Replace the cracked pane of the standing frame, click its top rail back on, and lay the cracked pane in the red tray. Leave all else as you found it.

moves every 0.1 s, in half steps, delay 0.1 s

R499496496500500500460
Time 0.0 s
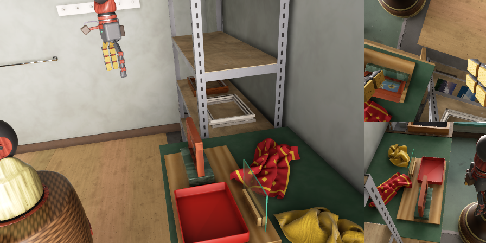C525 R433562504500600500452500588132e379464418

R504500493500496500460
R514506488500492500460
R529516480500486500500
R542524473500478500460
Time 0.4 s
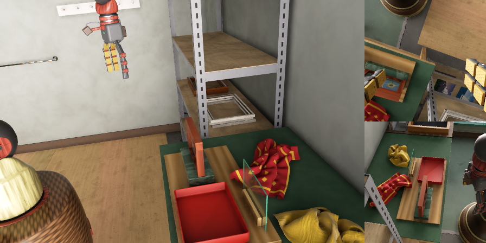C525 R435563503500600500448500586125e379464419

R554530466500470500460
R562534460500466500460
R567536458501464498460
R569538458501464498460
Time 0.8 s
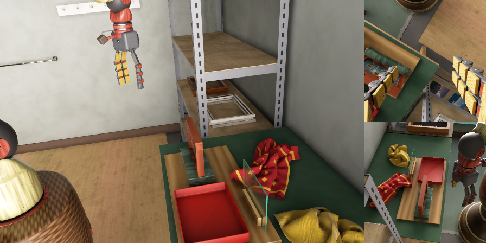C525 R450571495499600500428499569085e385465421

R569540458501464498460
R569538458501464498469
R569538458501462498500
R569538458499462498500
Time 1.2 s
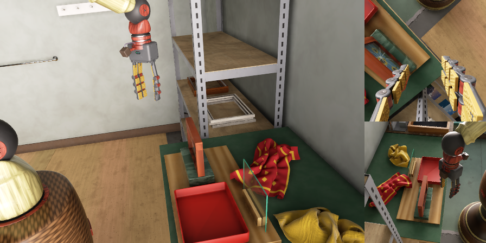C525 R463579488499600501413499550053e391467423

R569540458499462498500
R569538458501462498500
R569538458501464498500
R569538458499464498500
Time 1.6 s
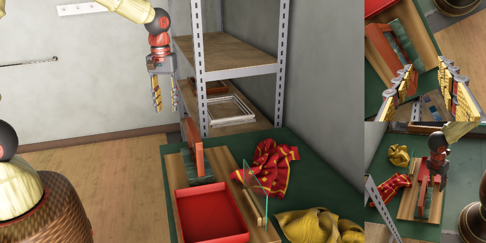C525 R478589479499600501403499524044e401470425

R567540460499464498500
R567538460501464498500
R557532465501468498500
R546524472501476498500
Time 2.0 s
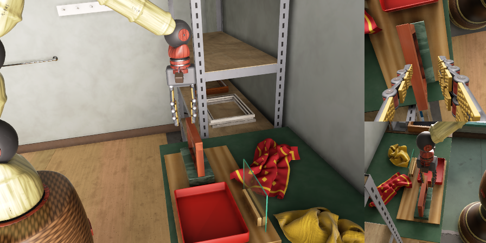C525 R493598471499600500400499497044e412475427

R529514482499484498500
R517506486499490498500
R508500494501494498500
hold
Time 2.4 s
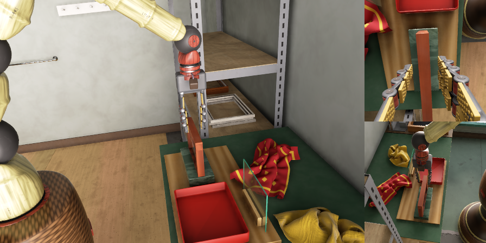C525 R499601467500600500401500486044e418478427

R499498498
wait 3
R499496498
R497494497
hold
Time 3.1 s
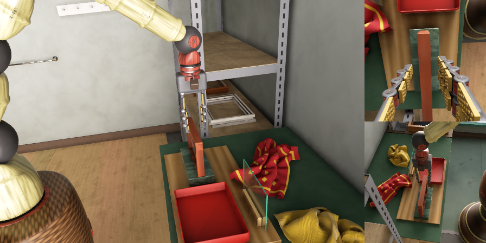C525 R499601467500600500401500485044e418478427

hold
hold
R498502506
R497508516
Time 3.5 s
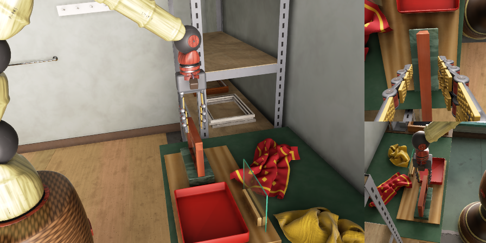C525 R499601467500600500401500485044e418478427

R496516528
R494520534
R494526534
R494528532500498500500
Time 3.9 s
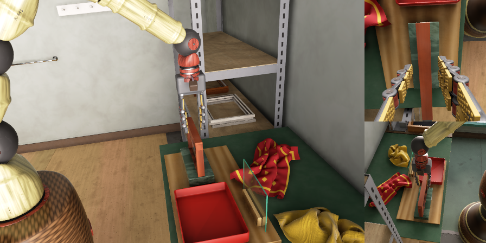C525 R498605473500600500401500485044e420480430

R494528519
R497522510500500500460
R497514503502500499460
R498508501502500499460
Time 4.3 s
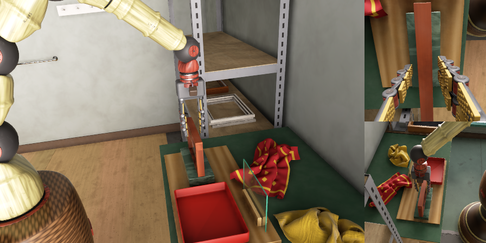C525 R498611478500600499401499485044e422483434

R499502498500500500500
hold
hold
R499498498500500500462
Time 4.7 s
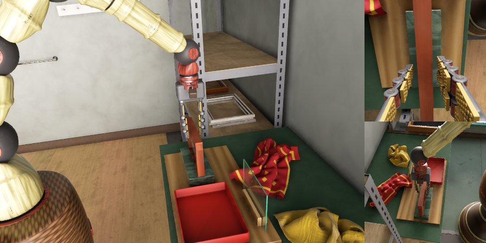C525 R498612479500600500401500485038e423484434

hold
hold
hold
hold
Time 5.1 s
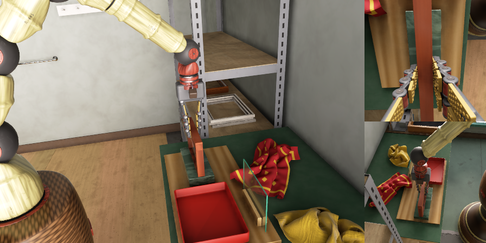C525 R498612479500600500401500485023e423484435

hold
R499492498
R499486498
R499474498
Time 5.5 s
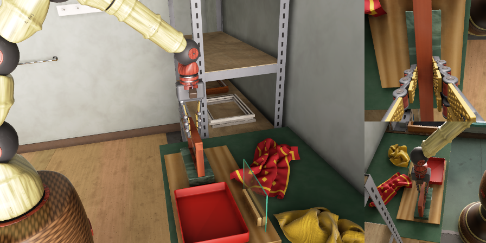C525 R498612479500600500401500485023e423484435

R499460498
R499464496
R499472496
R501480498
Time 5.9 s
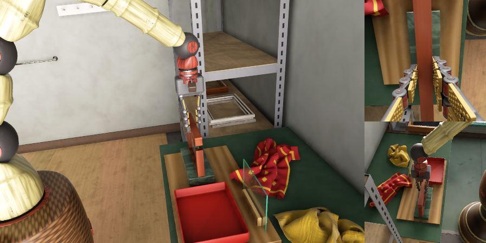C525 R497607479500600500401500485024e421481433

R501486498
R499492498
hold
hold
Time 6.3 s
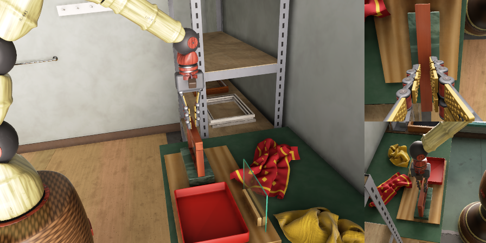C525 R498604479500600500401500485012e420481433

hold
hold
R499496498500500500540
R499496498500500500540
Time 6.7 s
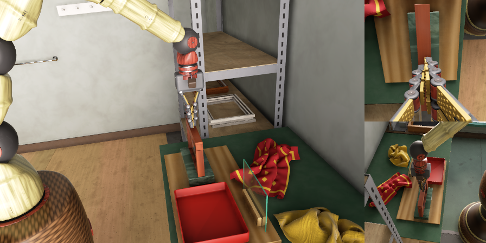C525 R497604479500600500401500485000e420481433

R499496498500500500540
R499498496500500500540
R499498496500500500539
hold
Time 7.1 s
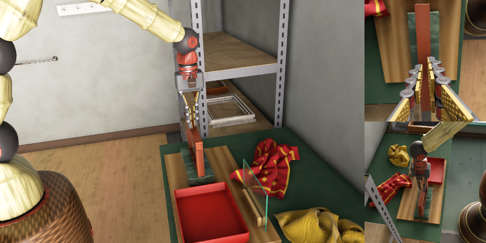C525 R497604479500600499401500485012e420481433

R499496498
hold
hold
hold
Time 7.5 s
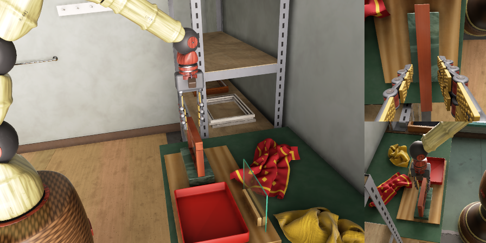C525 R497604479500600499401500485044e420481433

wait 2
R499504498
R499512498
R499520498
R499524498502502499500
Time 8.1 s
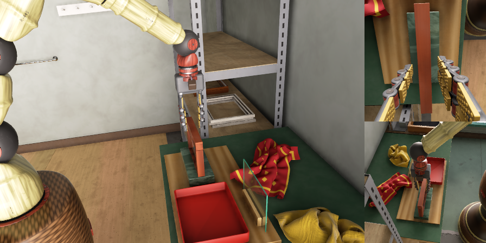C525 R497606479500600499401500485044e420481433

R499522498
R499518496500500500460
R499512496500500500460
R499508498500500500460
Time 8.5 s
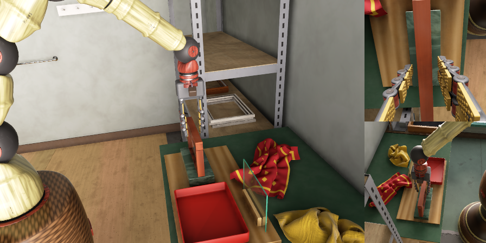C525 R497611479500600500401500485043e422483434

R499502498
hold
R499496498502500501460
R499496498502500501464
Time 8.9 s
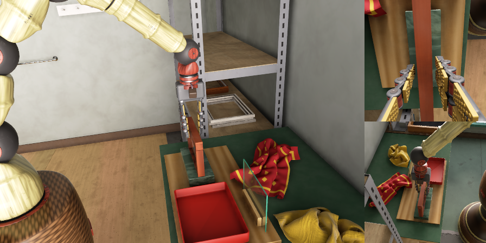C525 R497612479500600500401500485032e423483434

hold
hold
hold
hold
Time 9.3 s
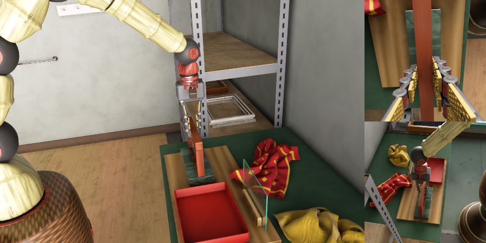C525 R497612479500600500401500485023e423483434

hold
R499492498
R499486498
R499476496
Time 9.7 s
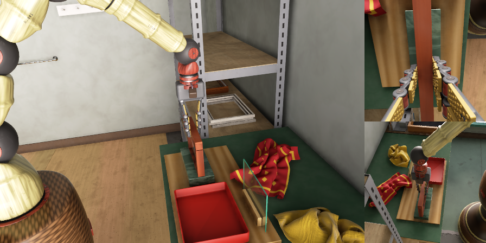C525 R497612479500600500401500485023e423483434

R499468496
R499466498
R499472498
R499478498
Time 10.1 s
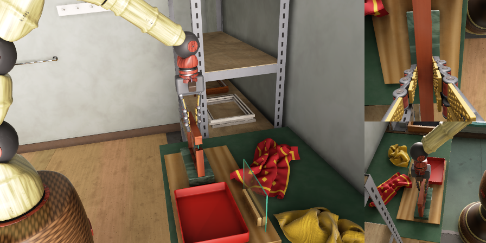C525 R497606479500600500401500485023e421481433

R501484498
R501490498
hold
hold
R511494505498500499500
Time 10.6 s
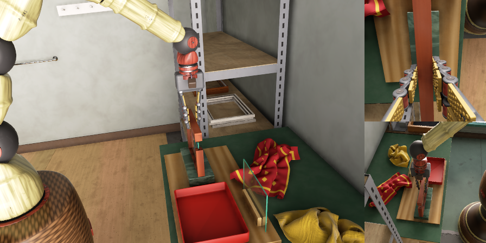C525 R498604479500600500401500485023e420481432

R524494518
R542494534498500499500
R556496544498500499500
R564498549496500499500
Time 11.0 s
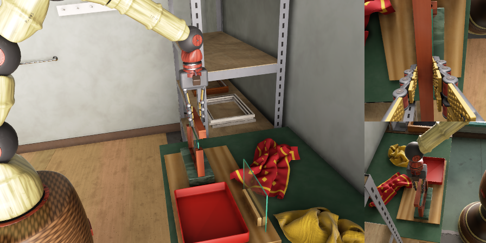C525 R503603483500600499401500485023e424484436

R564508549497500497500
R549540538
R530570524501500498500
R514592509
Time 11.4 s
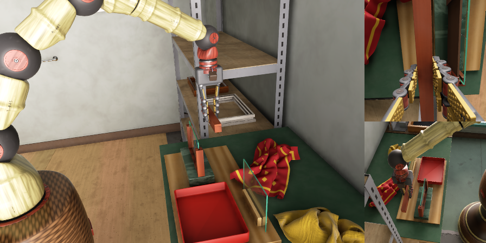C525 R516607494500600496401499486023e435494444

R502598501
R497600495
R497596495
R497582495501500498500
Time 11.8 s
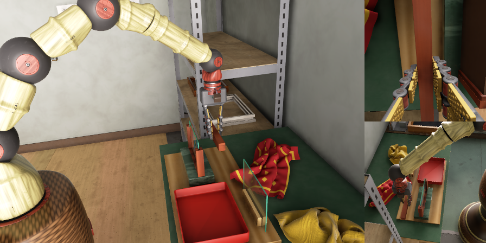C525 R518628496500600496401499485023e442505449

R499562496
R499540498
R497524497
R497512497
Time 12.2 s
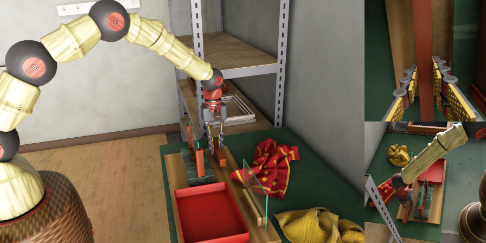C525 R518643495501600496401500485023e445512452

R497504495500500500515
R499500498
hold
hold
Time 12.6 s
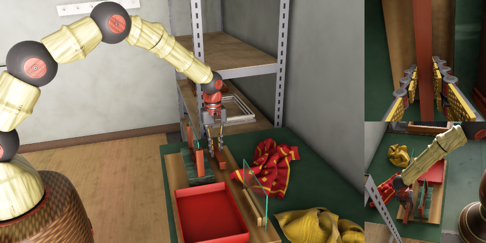C525 R518645495501600496401500485023e446513452

hold
hold
hold
hold
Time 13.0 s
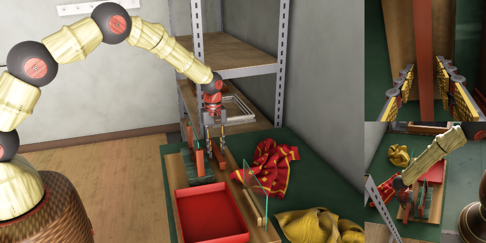C525 R518646496501600496401500485038e446513452

R499482496
R499466496500500500486
R501442498
R499428498
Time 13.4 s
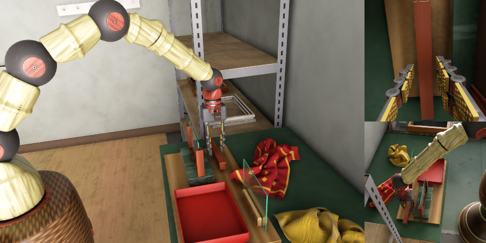C525 R518641495501600496401500485038e445511451

R499410498
R499402498
R501396498
R497398495
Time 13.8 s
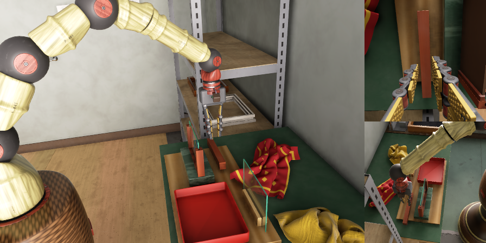C525 R518622495501600496401500485024e440503448

R491402487
R480414475
R464440453502500501500
R449464434504500501500
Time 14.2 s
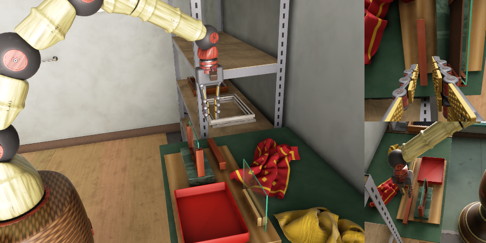C525 R515603492501600496401501485024e433493443

R442486424504500501500
R443498426504500501500
R452504439
R464502453501500502500
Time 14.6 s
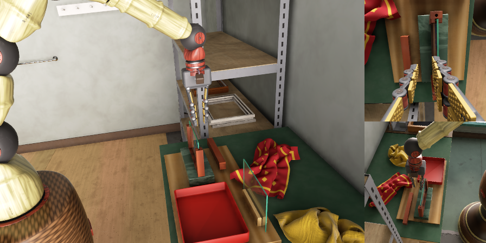C525 R503601477501600500401501485024e422482433

R478500470
R487500481
hold
R497496495
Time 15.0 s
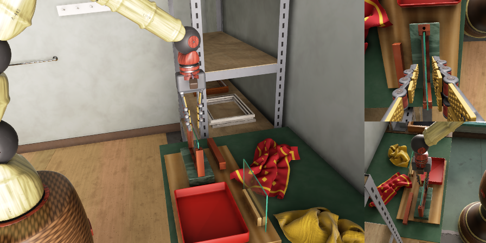C525 R499602471500600500401500485024e418479429

hold
hold
R496506507
R494516519
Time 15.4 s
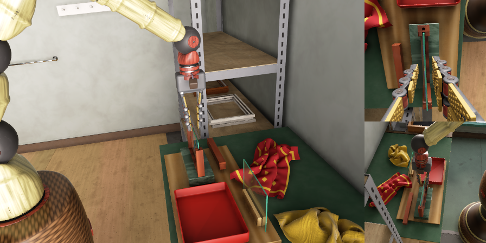C525 R499602471500600500401500485024e418479429

R494526525
R496528526
R496530520
R496528511501500498476
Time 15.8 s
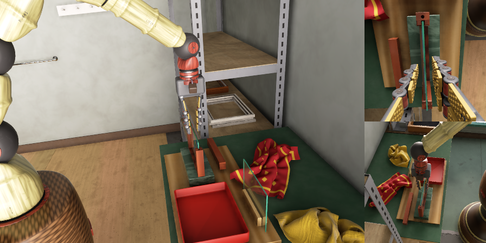C525 R498608477500600499401500485024e421482432

R497522503
R498512499
R498504499502500501500
hold
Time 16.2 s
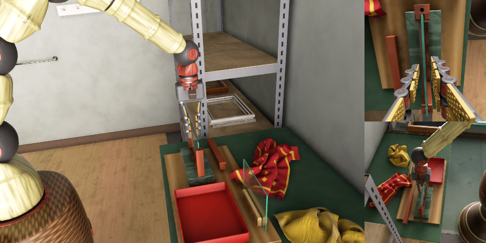C525 R497613478501600500401500485017e422484434

hold
hold
hold
R499482496
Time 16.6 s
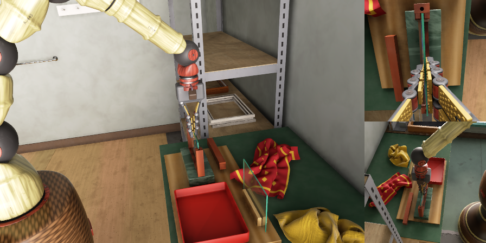C525 R497613479500600500401500485002e423484434

R499464496
R499440498
R499422498
R499406498
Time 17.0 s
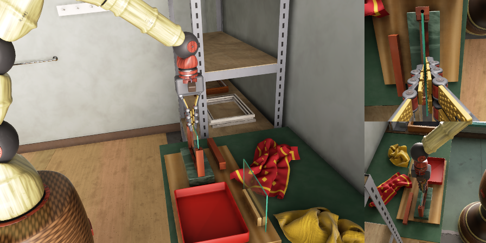C525 R497605479500600500401500485002e420482433

R501398498
R499400498
R500410494
R502430471499500496500
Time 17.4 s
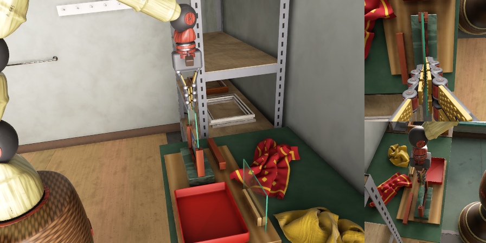C525 R497584479501600500401501485002e413476429

R505454443501500490500
R506480420502500486500
R505500408503500484500
R508510400503500484500
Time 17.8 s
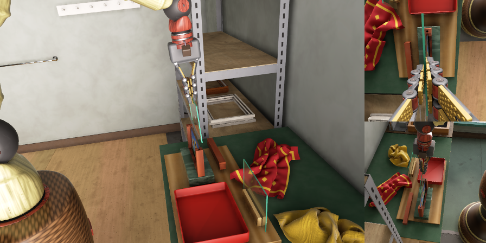C525 R498577466508600501401509485002e406471422

R509512396501500482500
R507516395501502482500
R507518395501502482500
R508530400501500482500
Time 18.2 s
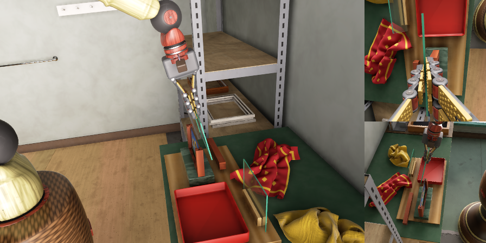C525 R500581444522598504403522486002e396468413

R508542406501500484500
R505560416500500487500
R503572428499500491500
R504580439499502491500
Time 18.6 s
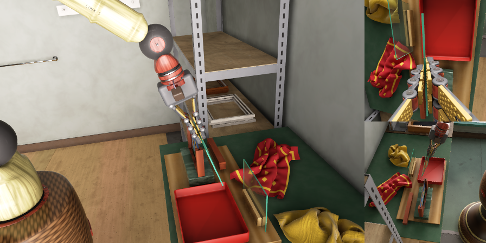C525 R502592425532595505406532486002e393468407

R502578444500502494500
R501564454500500494500
R500548466
R498528479
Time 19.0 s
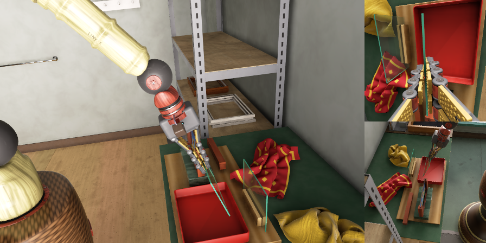C525 R503608414536593505408537487002e400472405

R497516489501500498500
hold
hold
R498496499
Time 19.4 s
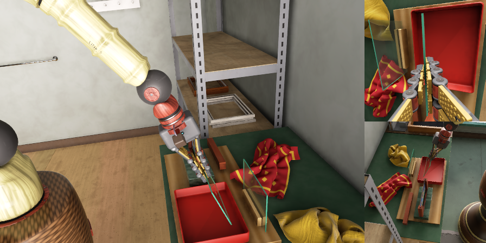C525 R503611412537593505408538487002e403473404

hold
R498498499
R504504499
R513514500
R521522500
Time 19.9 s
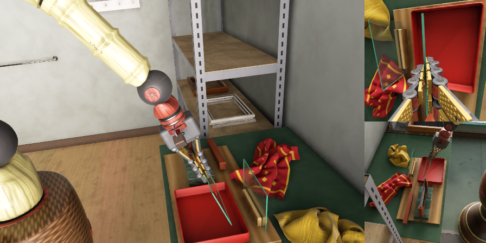C525 R504612412537593505408537487002e404474404

R525526501
R525524501
R519520500501498498500
R513514500
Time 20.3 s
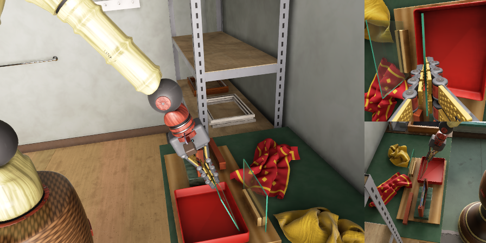C525 R509618412537593505408537487002e412477405

R506508500
R502504501
R500502500500500500538
hold
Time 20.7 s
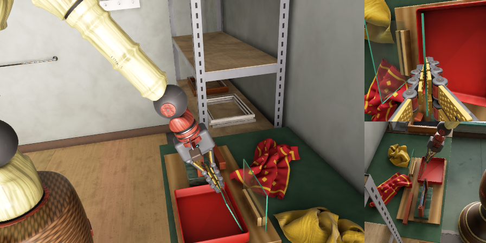C525 R512621412537593506408538486002e416479405

hold
R498496501
hold
hold
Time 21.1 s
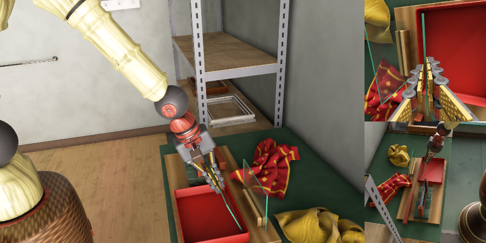C525 R512622412537593506408537486008e416480405

hold
hold
hold
hold
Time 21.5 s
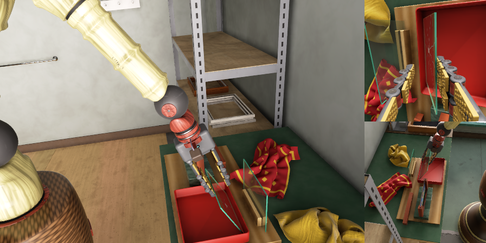C525 R512622412537593506408537486042e416480405

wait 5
R498496501
hold
hold
hold
R486506498
R476514497e508500500
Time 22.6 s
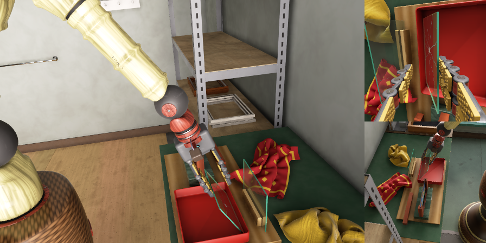C525 R512622412537593506408537486044e416480405

R468524496
R466528494500500500500
R460540494499500502500
R464544495499500502500
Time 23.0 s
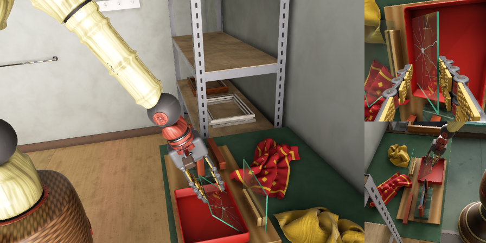C525 R505628411537593506408537486044e416481405

R468550496499500504500
R474550496
R480542496499500502500
R482530497
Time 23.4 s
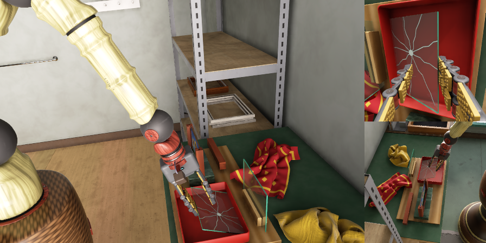C525 R500638411535594505407535486044e419485405

R482508497
R480488496
R488464498501500502500
R496452499500500508500
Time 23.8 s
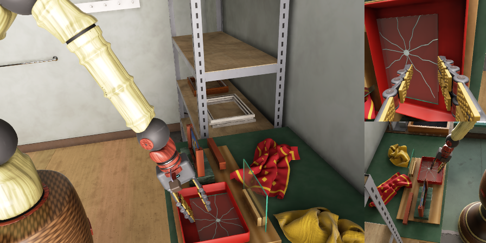C525 R496641410534594505407535486044e417487404

R504434499498500512500
R511420499498500514500
R517406499497500518500
R528400498496500520480
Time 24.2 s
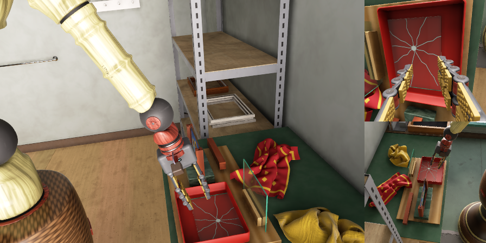C525 R497628410528596505405528486044e415478404

R551408499495500522500
R573424501496500520500
R592452501497500518500
R602474502498500514500
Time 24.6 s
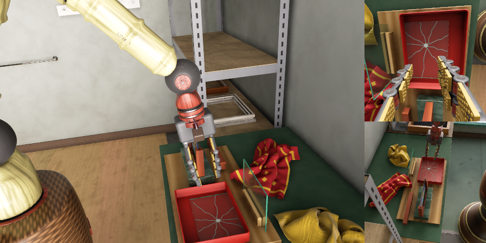C525 R507609410513599502402513485044e417475405

R602490500498500512500
R598496501500500508500
R579498501498500506500
R556498500499500504500
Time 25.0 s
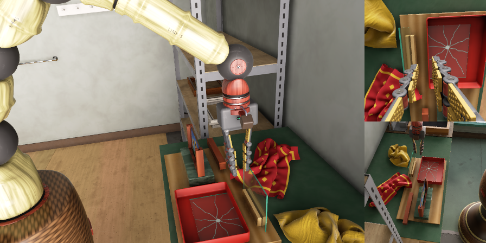C525 R530607410503600501401503485024e436485406

R535498502
R520496502500500500500
hold
hold
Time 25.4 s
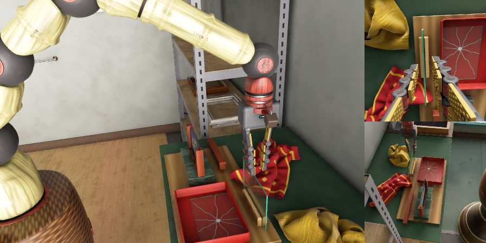C525 R539607410500600500401500485024e444492406

hold
hold
R497510510
R497524518
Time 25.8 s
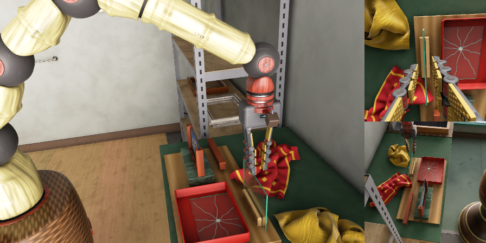C525 R539607410500600500401500485024e444492406

R493536523
R493538523
R494536519
R494532513501500498476
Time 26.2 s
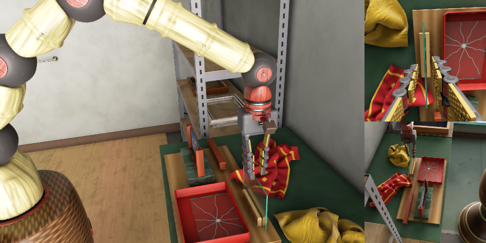C525 R539614415500600500401500485024e447494408

R496526507
R495516503
R498504501
hold
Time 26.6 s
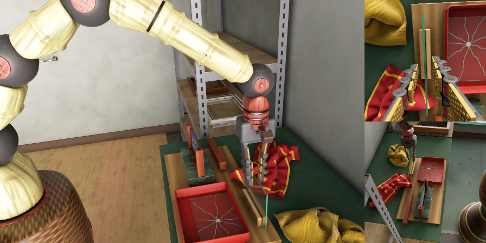C525 R539621416500600500401500485023e448497409

hold
hold
hold
R498482501
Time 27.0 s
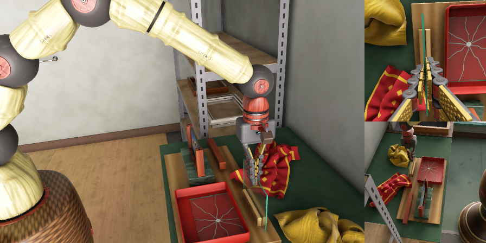C525 R539621416500600500401500485003e448497409

R498464501
R498440501
R496422501
R493406504
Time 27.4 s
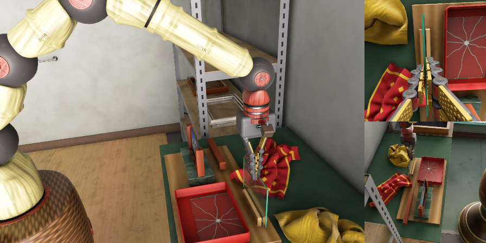C525 R539615416500600500401500485002e446494409

R490398512
R478404531
R466416550
R454436569
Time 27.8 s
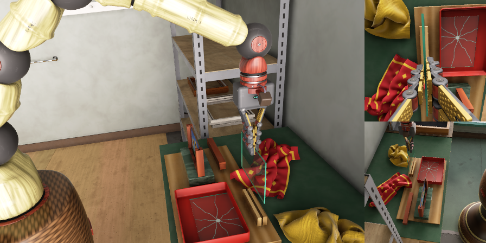C525 R537595419501600500401501485002e438486409

R446452580
R441466582
R441470584
R440474586
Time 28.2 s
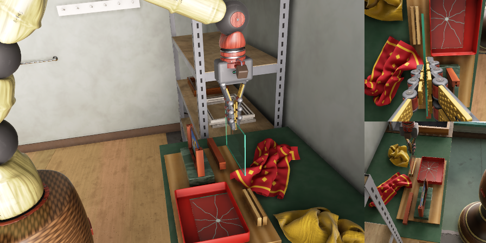C525 R526584436501600500401501485002e428479415

R440478586
R440484586
R440488586
R443494585
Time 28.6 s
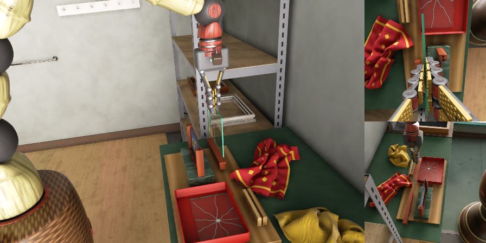C525 R513581454501600500401501485002e420476421

R443498583
R448500574
R457500560
R471510539
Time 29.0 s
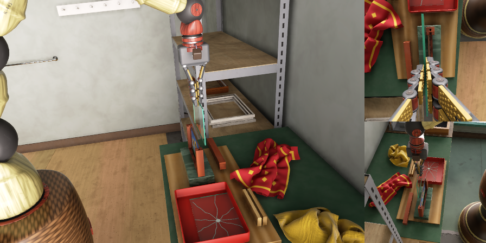C525 R502580473501600500401501485002e414474426

R483518522
R492518506
R498510499
R499502498500500500500
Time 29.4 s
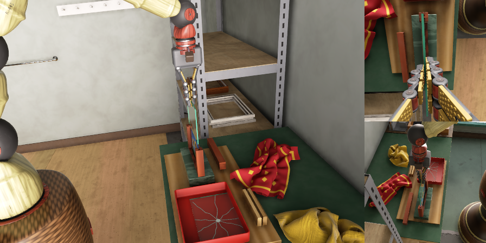C525 R497584479500600500401500485002e413475429

hold
hold
hold
hold
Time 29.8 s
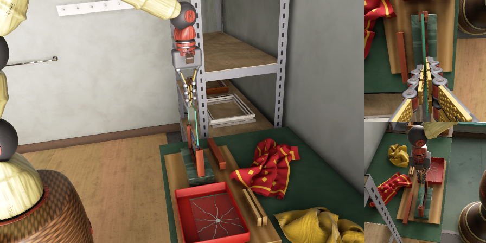C525 R497585479500600500401500485002e413475429

hold
R502496494
R502496492
R500496494
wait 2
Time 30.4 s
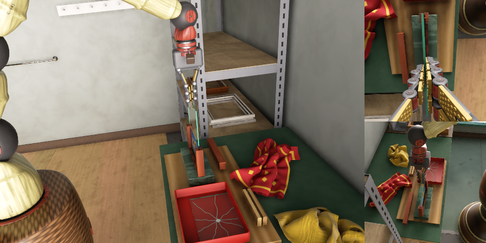C525 R498585479500600500401500485002e414475429

hold
R499498498
R499502498
R499506498
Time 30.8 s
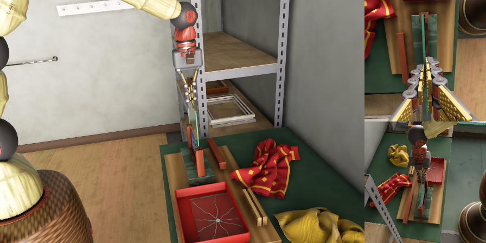C525 R498585479500600500401500485002e414475429

R499506498
R499506496
R499506496
R499504496
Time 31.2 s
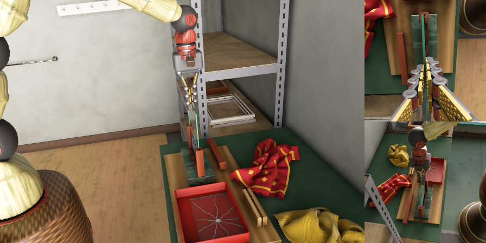C525 R498588479500600500401500485002e414476429

R499500498
hold
hold
hold
R499510498
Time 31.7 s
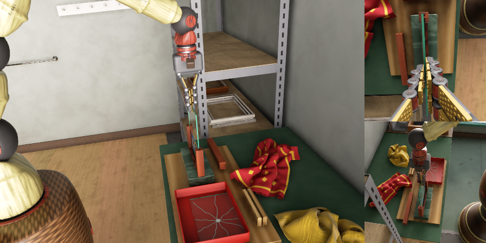C525 R498589479500600500401500485002e415476430

R499524496
R499540496
R499548498
R497558497
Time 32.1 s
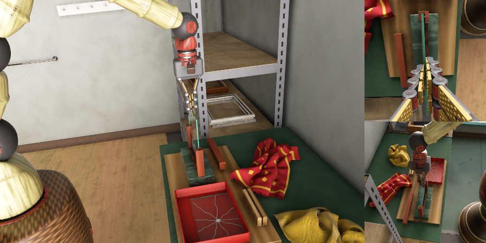C525 R498594479500600500401500485002e416477431

R497562497
R499556496
R499542496
R497528495
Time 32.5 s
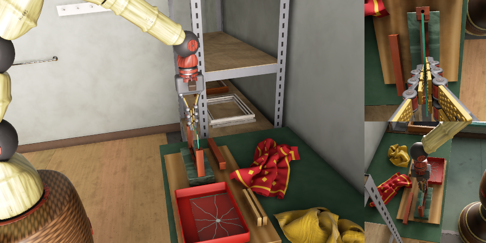C525 R498607479500600500401500485002e421481433

R499520498
R499510498
R499504498500500500514
hold
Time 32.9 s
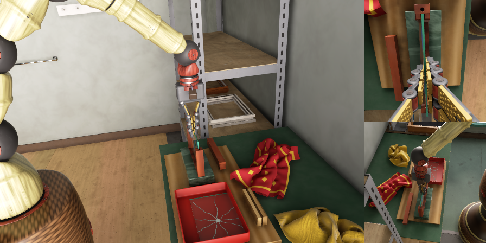C525 R497613479500600500401500485002e423483434

hold
hold
hold
hold
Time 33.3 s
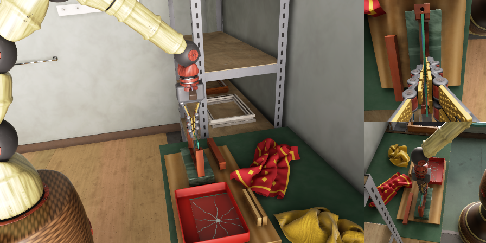C525 R497613478500600500401500485006e423483434

hold
hold
hold
hold
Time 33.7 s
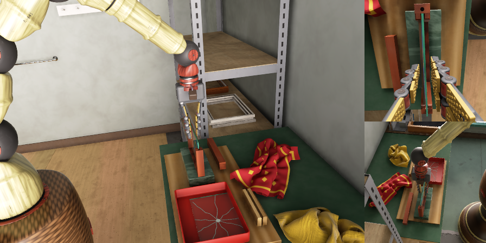C525 R497613479500600500401500485020e423484434

R499482498
R499468498
R501452498
R509448499500500500524
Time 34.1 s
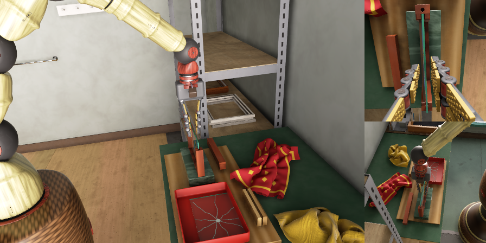C525 R497610479500600500401500485020e422482434

R536458505498500499500
R563476513496500501500
R580498518496500501500
R581522516494500498500
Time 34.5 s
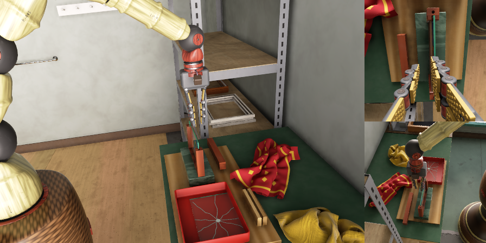C525 R505602480500600499401500485022e424483435

R564552511
R540576506
R518590501
R505590497501500498500
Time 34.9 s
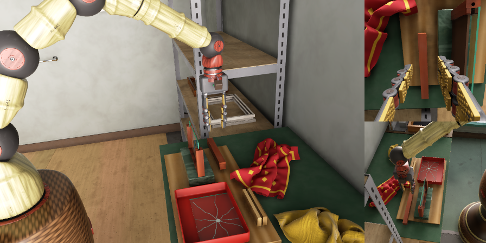C525 R519612484500600496401499485044e437494441

R497576495
R497556497
R497536497
R497520497
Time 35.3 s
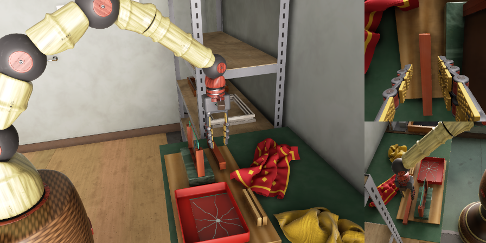C525 R520629484500600496401500485044e442502444

R499506496
hold
R499498498
hold
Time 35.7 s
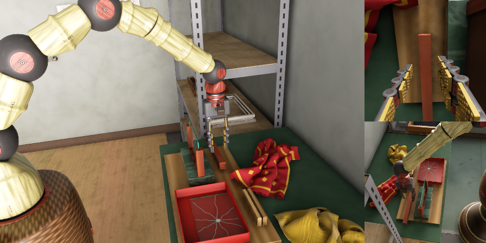C525 R520632484501600496401500485044e443503444

hold
hold
R498502506
R495510515
R494520527
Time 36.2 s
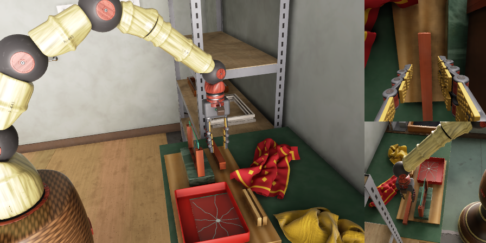C525 R519633485501600496401500485044e443504444

R493526536
R493530536
R493532529
R496528520
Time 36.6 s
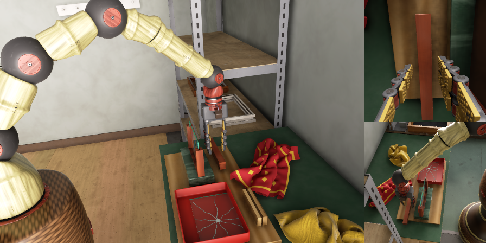C525 R518640493501600495401500485044e445509449

R495524509502500501460
R497514503502500501460
R498508501501500498460
R500502500
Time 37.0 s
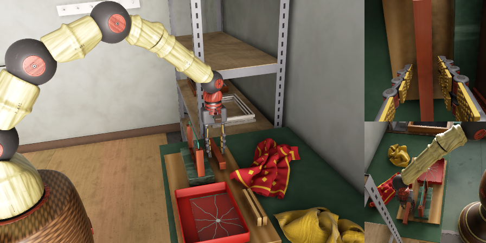C525 R518645495501600496401500485044e446513452

hold
R499496496500500500460
hold
R499498498
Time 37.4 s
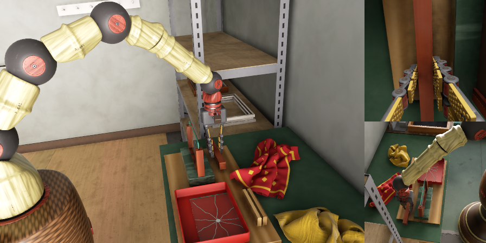C525 R518646495501600496401501485024e446513452

hold
hold
hold
hold
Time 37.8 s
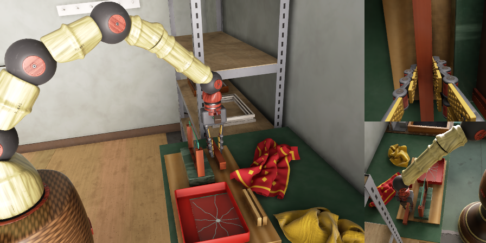C525 R518646495501600496401501485023e446513452

R499484498
R499464498502500501500
R499438498
R499418496502500501500
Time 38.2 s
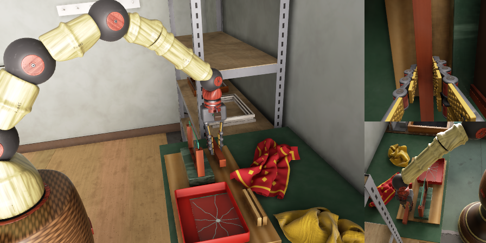C525 R518641496501600496401500485023e445511451

R499400498502500501500
R499392498502500501500
R499390498502500501500
R497392495504500501500
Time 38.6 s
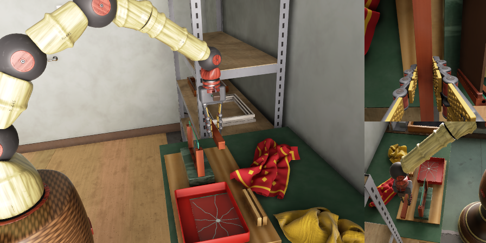C525 R518621495501600498401501485023e439501447

R484400485
R465416471
R446446452
R431474439
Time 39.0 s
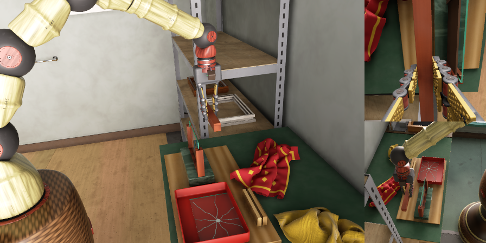C525 R513601491502600500401501485023e431490441

R431494439
R442500449
R462514466499500502500
R481522482
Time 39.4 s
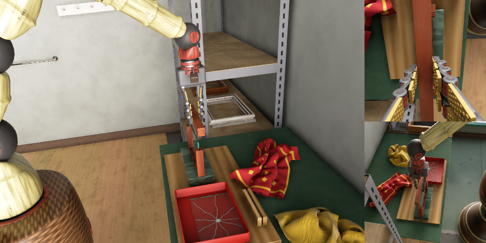C525 R499601480502600500401501485023e420481433

R492522491
R497514495
hold
hold
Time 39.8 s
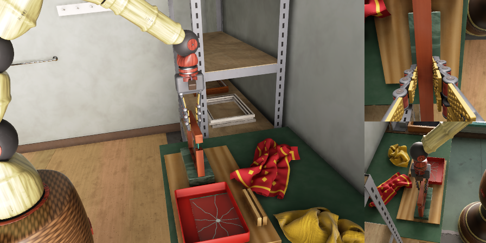C525 R498606479501600499401501485023e420481433

R497494497
hold
hold
hold
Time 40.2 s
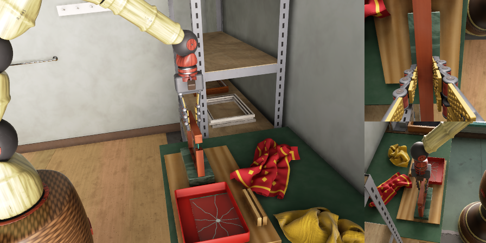C525 R497605479501600500401501485023e420481433

R499498498
R499502496
R499506496
R499508498
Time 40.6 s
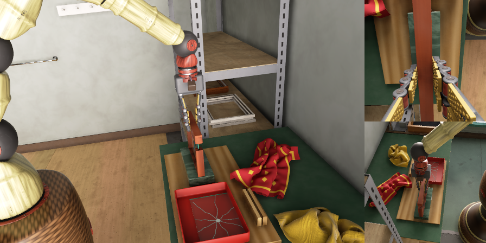C525 R498606479501600499401501485023e420481433

R499508498
R499508498
R499510498
R499512498
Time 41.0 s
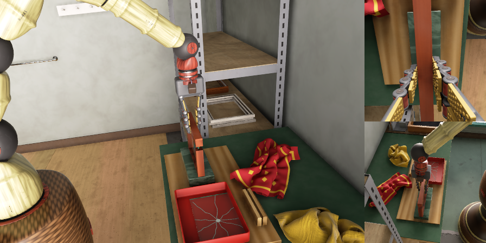C525 R498608478501600501401501485023e421482433

R499514498
R499514498
R499496498500500500500
hold
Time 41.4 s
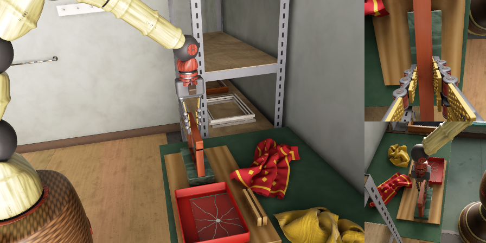C525 R498609479501600500401501485023e422482434

hold
hold
hold
hold
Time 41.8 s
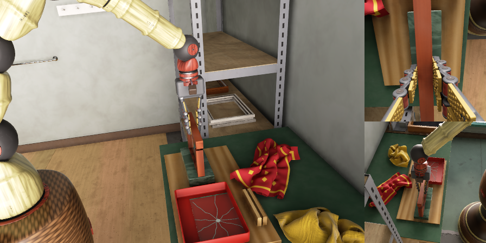C525 R498609479501600500401501485023e421482434

R497494497498500499500
R498490499494500498500
R498488499494500500500
R500486500494500500500
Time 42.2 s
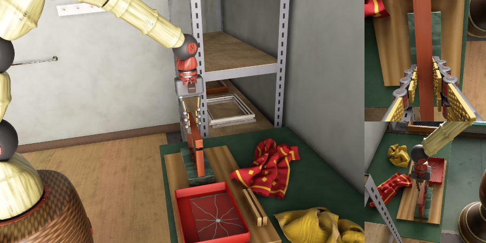C525 R498608479502600498401501485023e421482434

R501488498494500498500
R501488498494500498500
R498490499496500499500
R498492499
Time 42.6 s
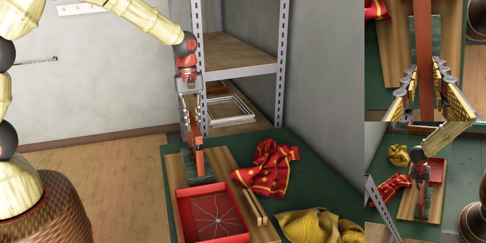C525 R498606479502600493401501485023e421482435

R499494498498500499500
hold
hold
hold
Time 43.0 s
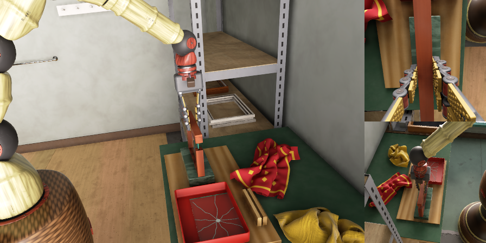C525 R498606479502600492401501485023e420482436

R497500497
R497502497
R497506497
R499506498
R499506496
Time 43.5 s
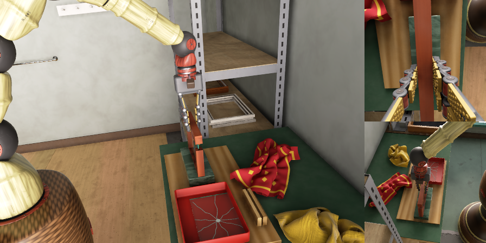C525 R497607479502600492401501485023e421482436

R501506496
R499506498
R499506498
R499506498
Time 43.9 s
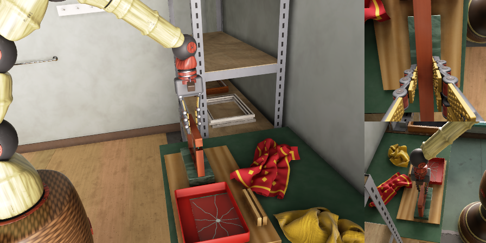C525 R497609479502600492401501485023e421483436

R499506498
R499506498
R499506496
R499506496
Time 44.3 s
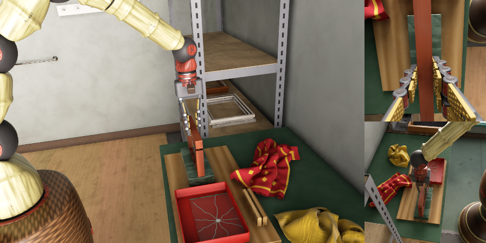C525 R497611479502600492401501485023e422484437

hold
hold
R499506498
R497512497
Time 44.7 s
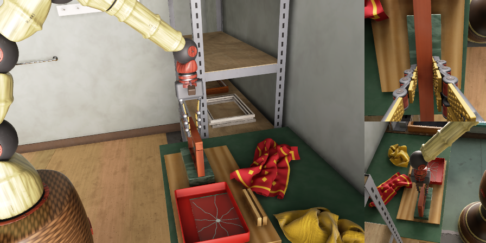C525 R497612479502600492401500485023e423484437

R495518494
R495524494
R495524494
hold
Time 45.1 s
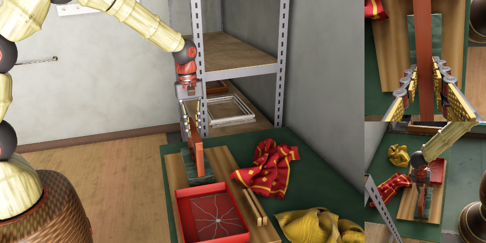C525 R497613479502600492401501485023e423485438

R497516495
R497510495
R497502495
R499496498
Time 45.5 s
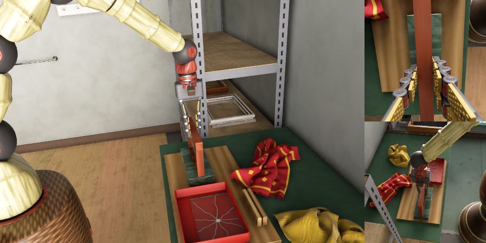C525 R497613479502600492401501485023e423485438

R499494498
R499492498
hold
R499490498
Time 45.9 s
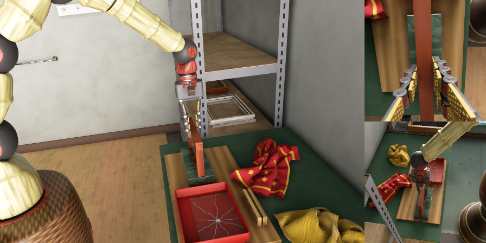C525 R497613479502600492401501485023e423485437

hold
hold
R497496497
hold
hold
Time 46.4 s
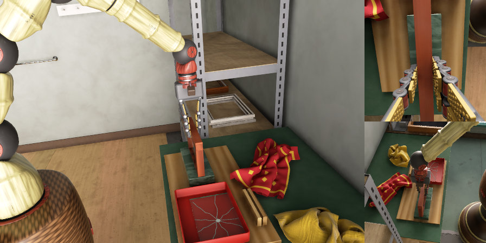C525 R497613479502600492401501485023e422484437

hold
R499496498
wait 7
R499496498500500500513
hold
hold
hold
hold
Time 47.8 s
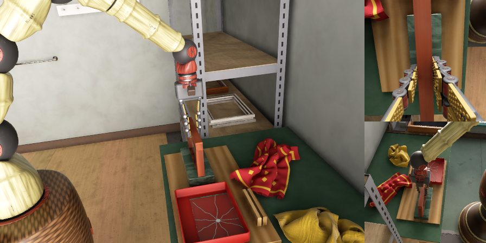C525 R497613479502600492401501485026e423484437

hold
R499496496500500500534
R499486496
R499472496
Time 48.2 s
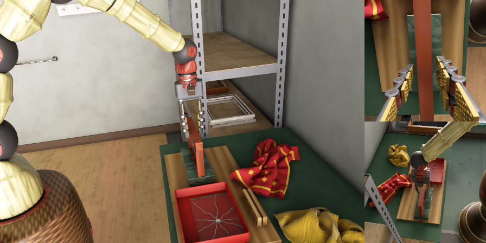C525 R497612479502600492401501485043e423484437

R499454498
R499442498
R499432498
R499430498
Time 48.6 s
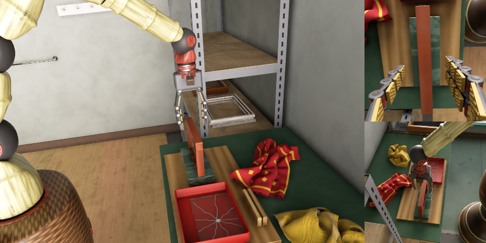C525 R497603479502600492401501485070e419481435

R501438498
R501452498
R499470496
R499480496
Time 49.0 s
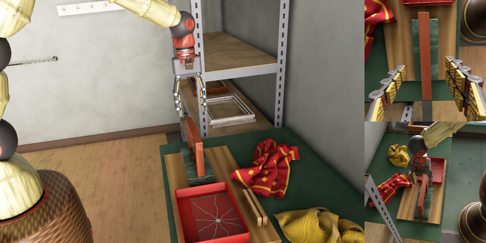C525 R497591479502600492401501485070e416478433

hold
R499494498
hold
hold
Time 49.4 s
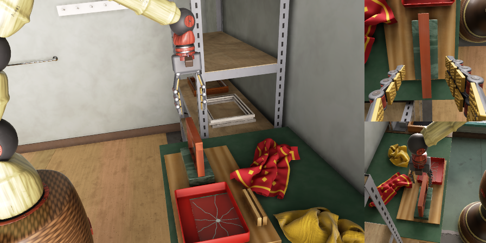C525 R497590479502600492401501485070e415477432

hold
hold
hold
hold
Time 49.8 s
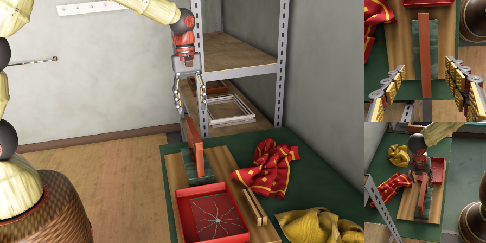C525 R497590479502600492401501485070e415477432

hold
hold
hold
hold
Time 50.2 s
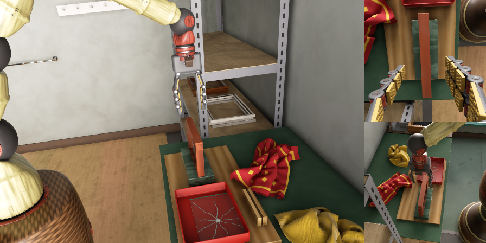C525 R497590479502600492401501485070e415477432

done
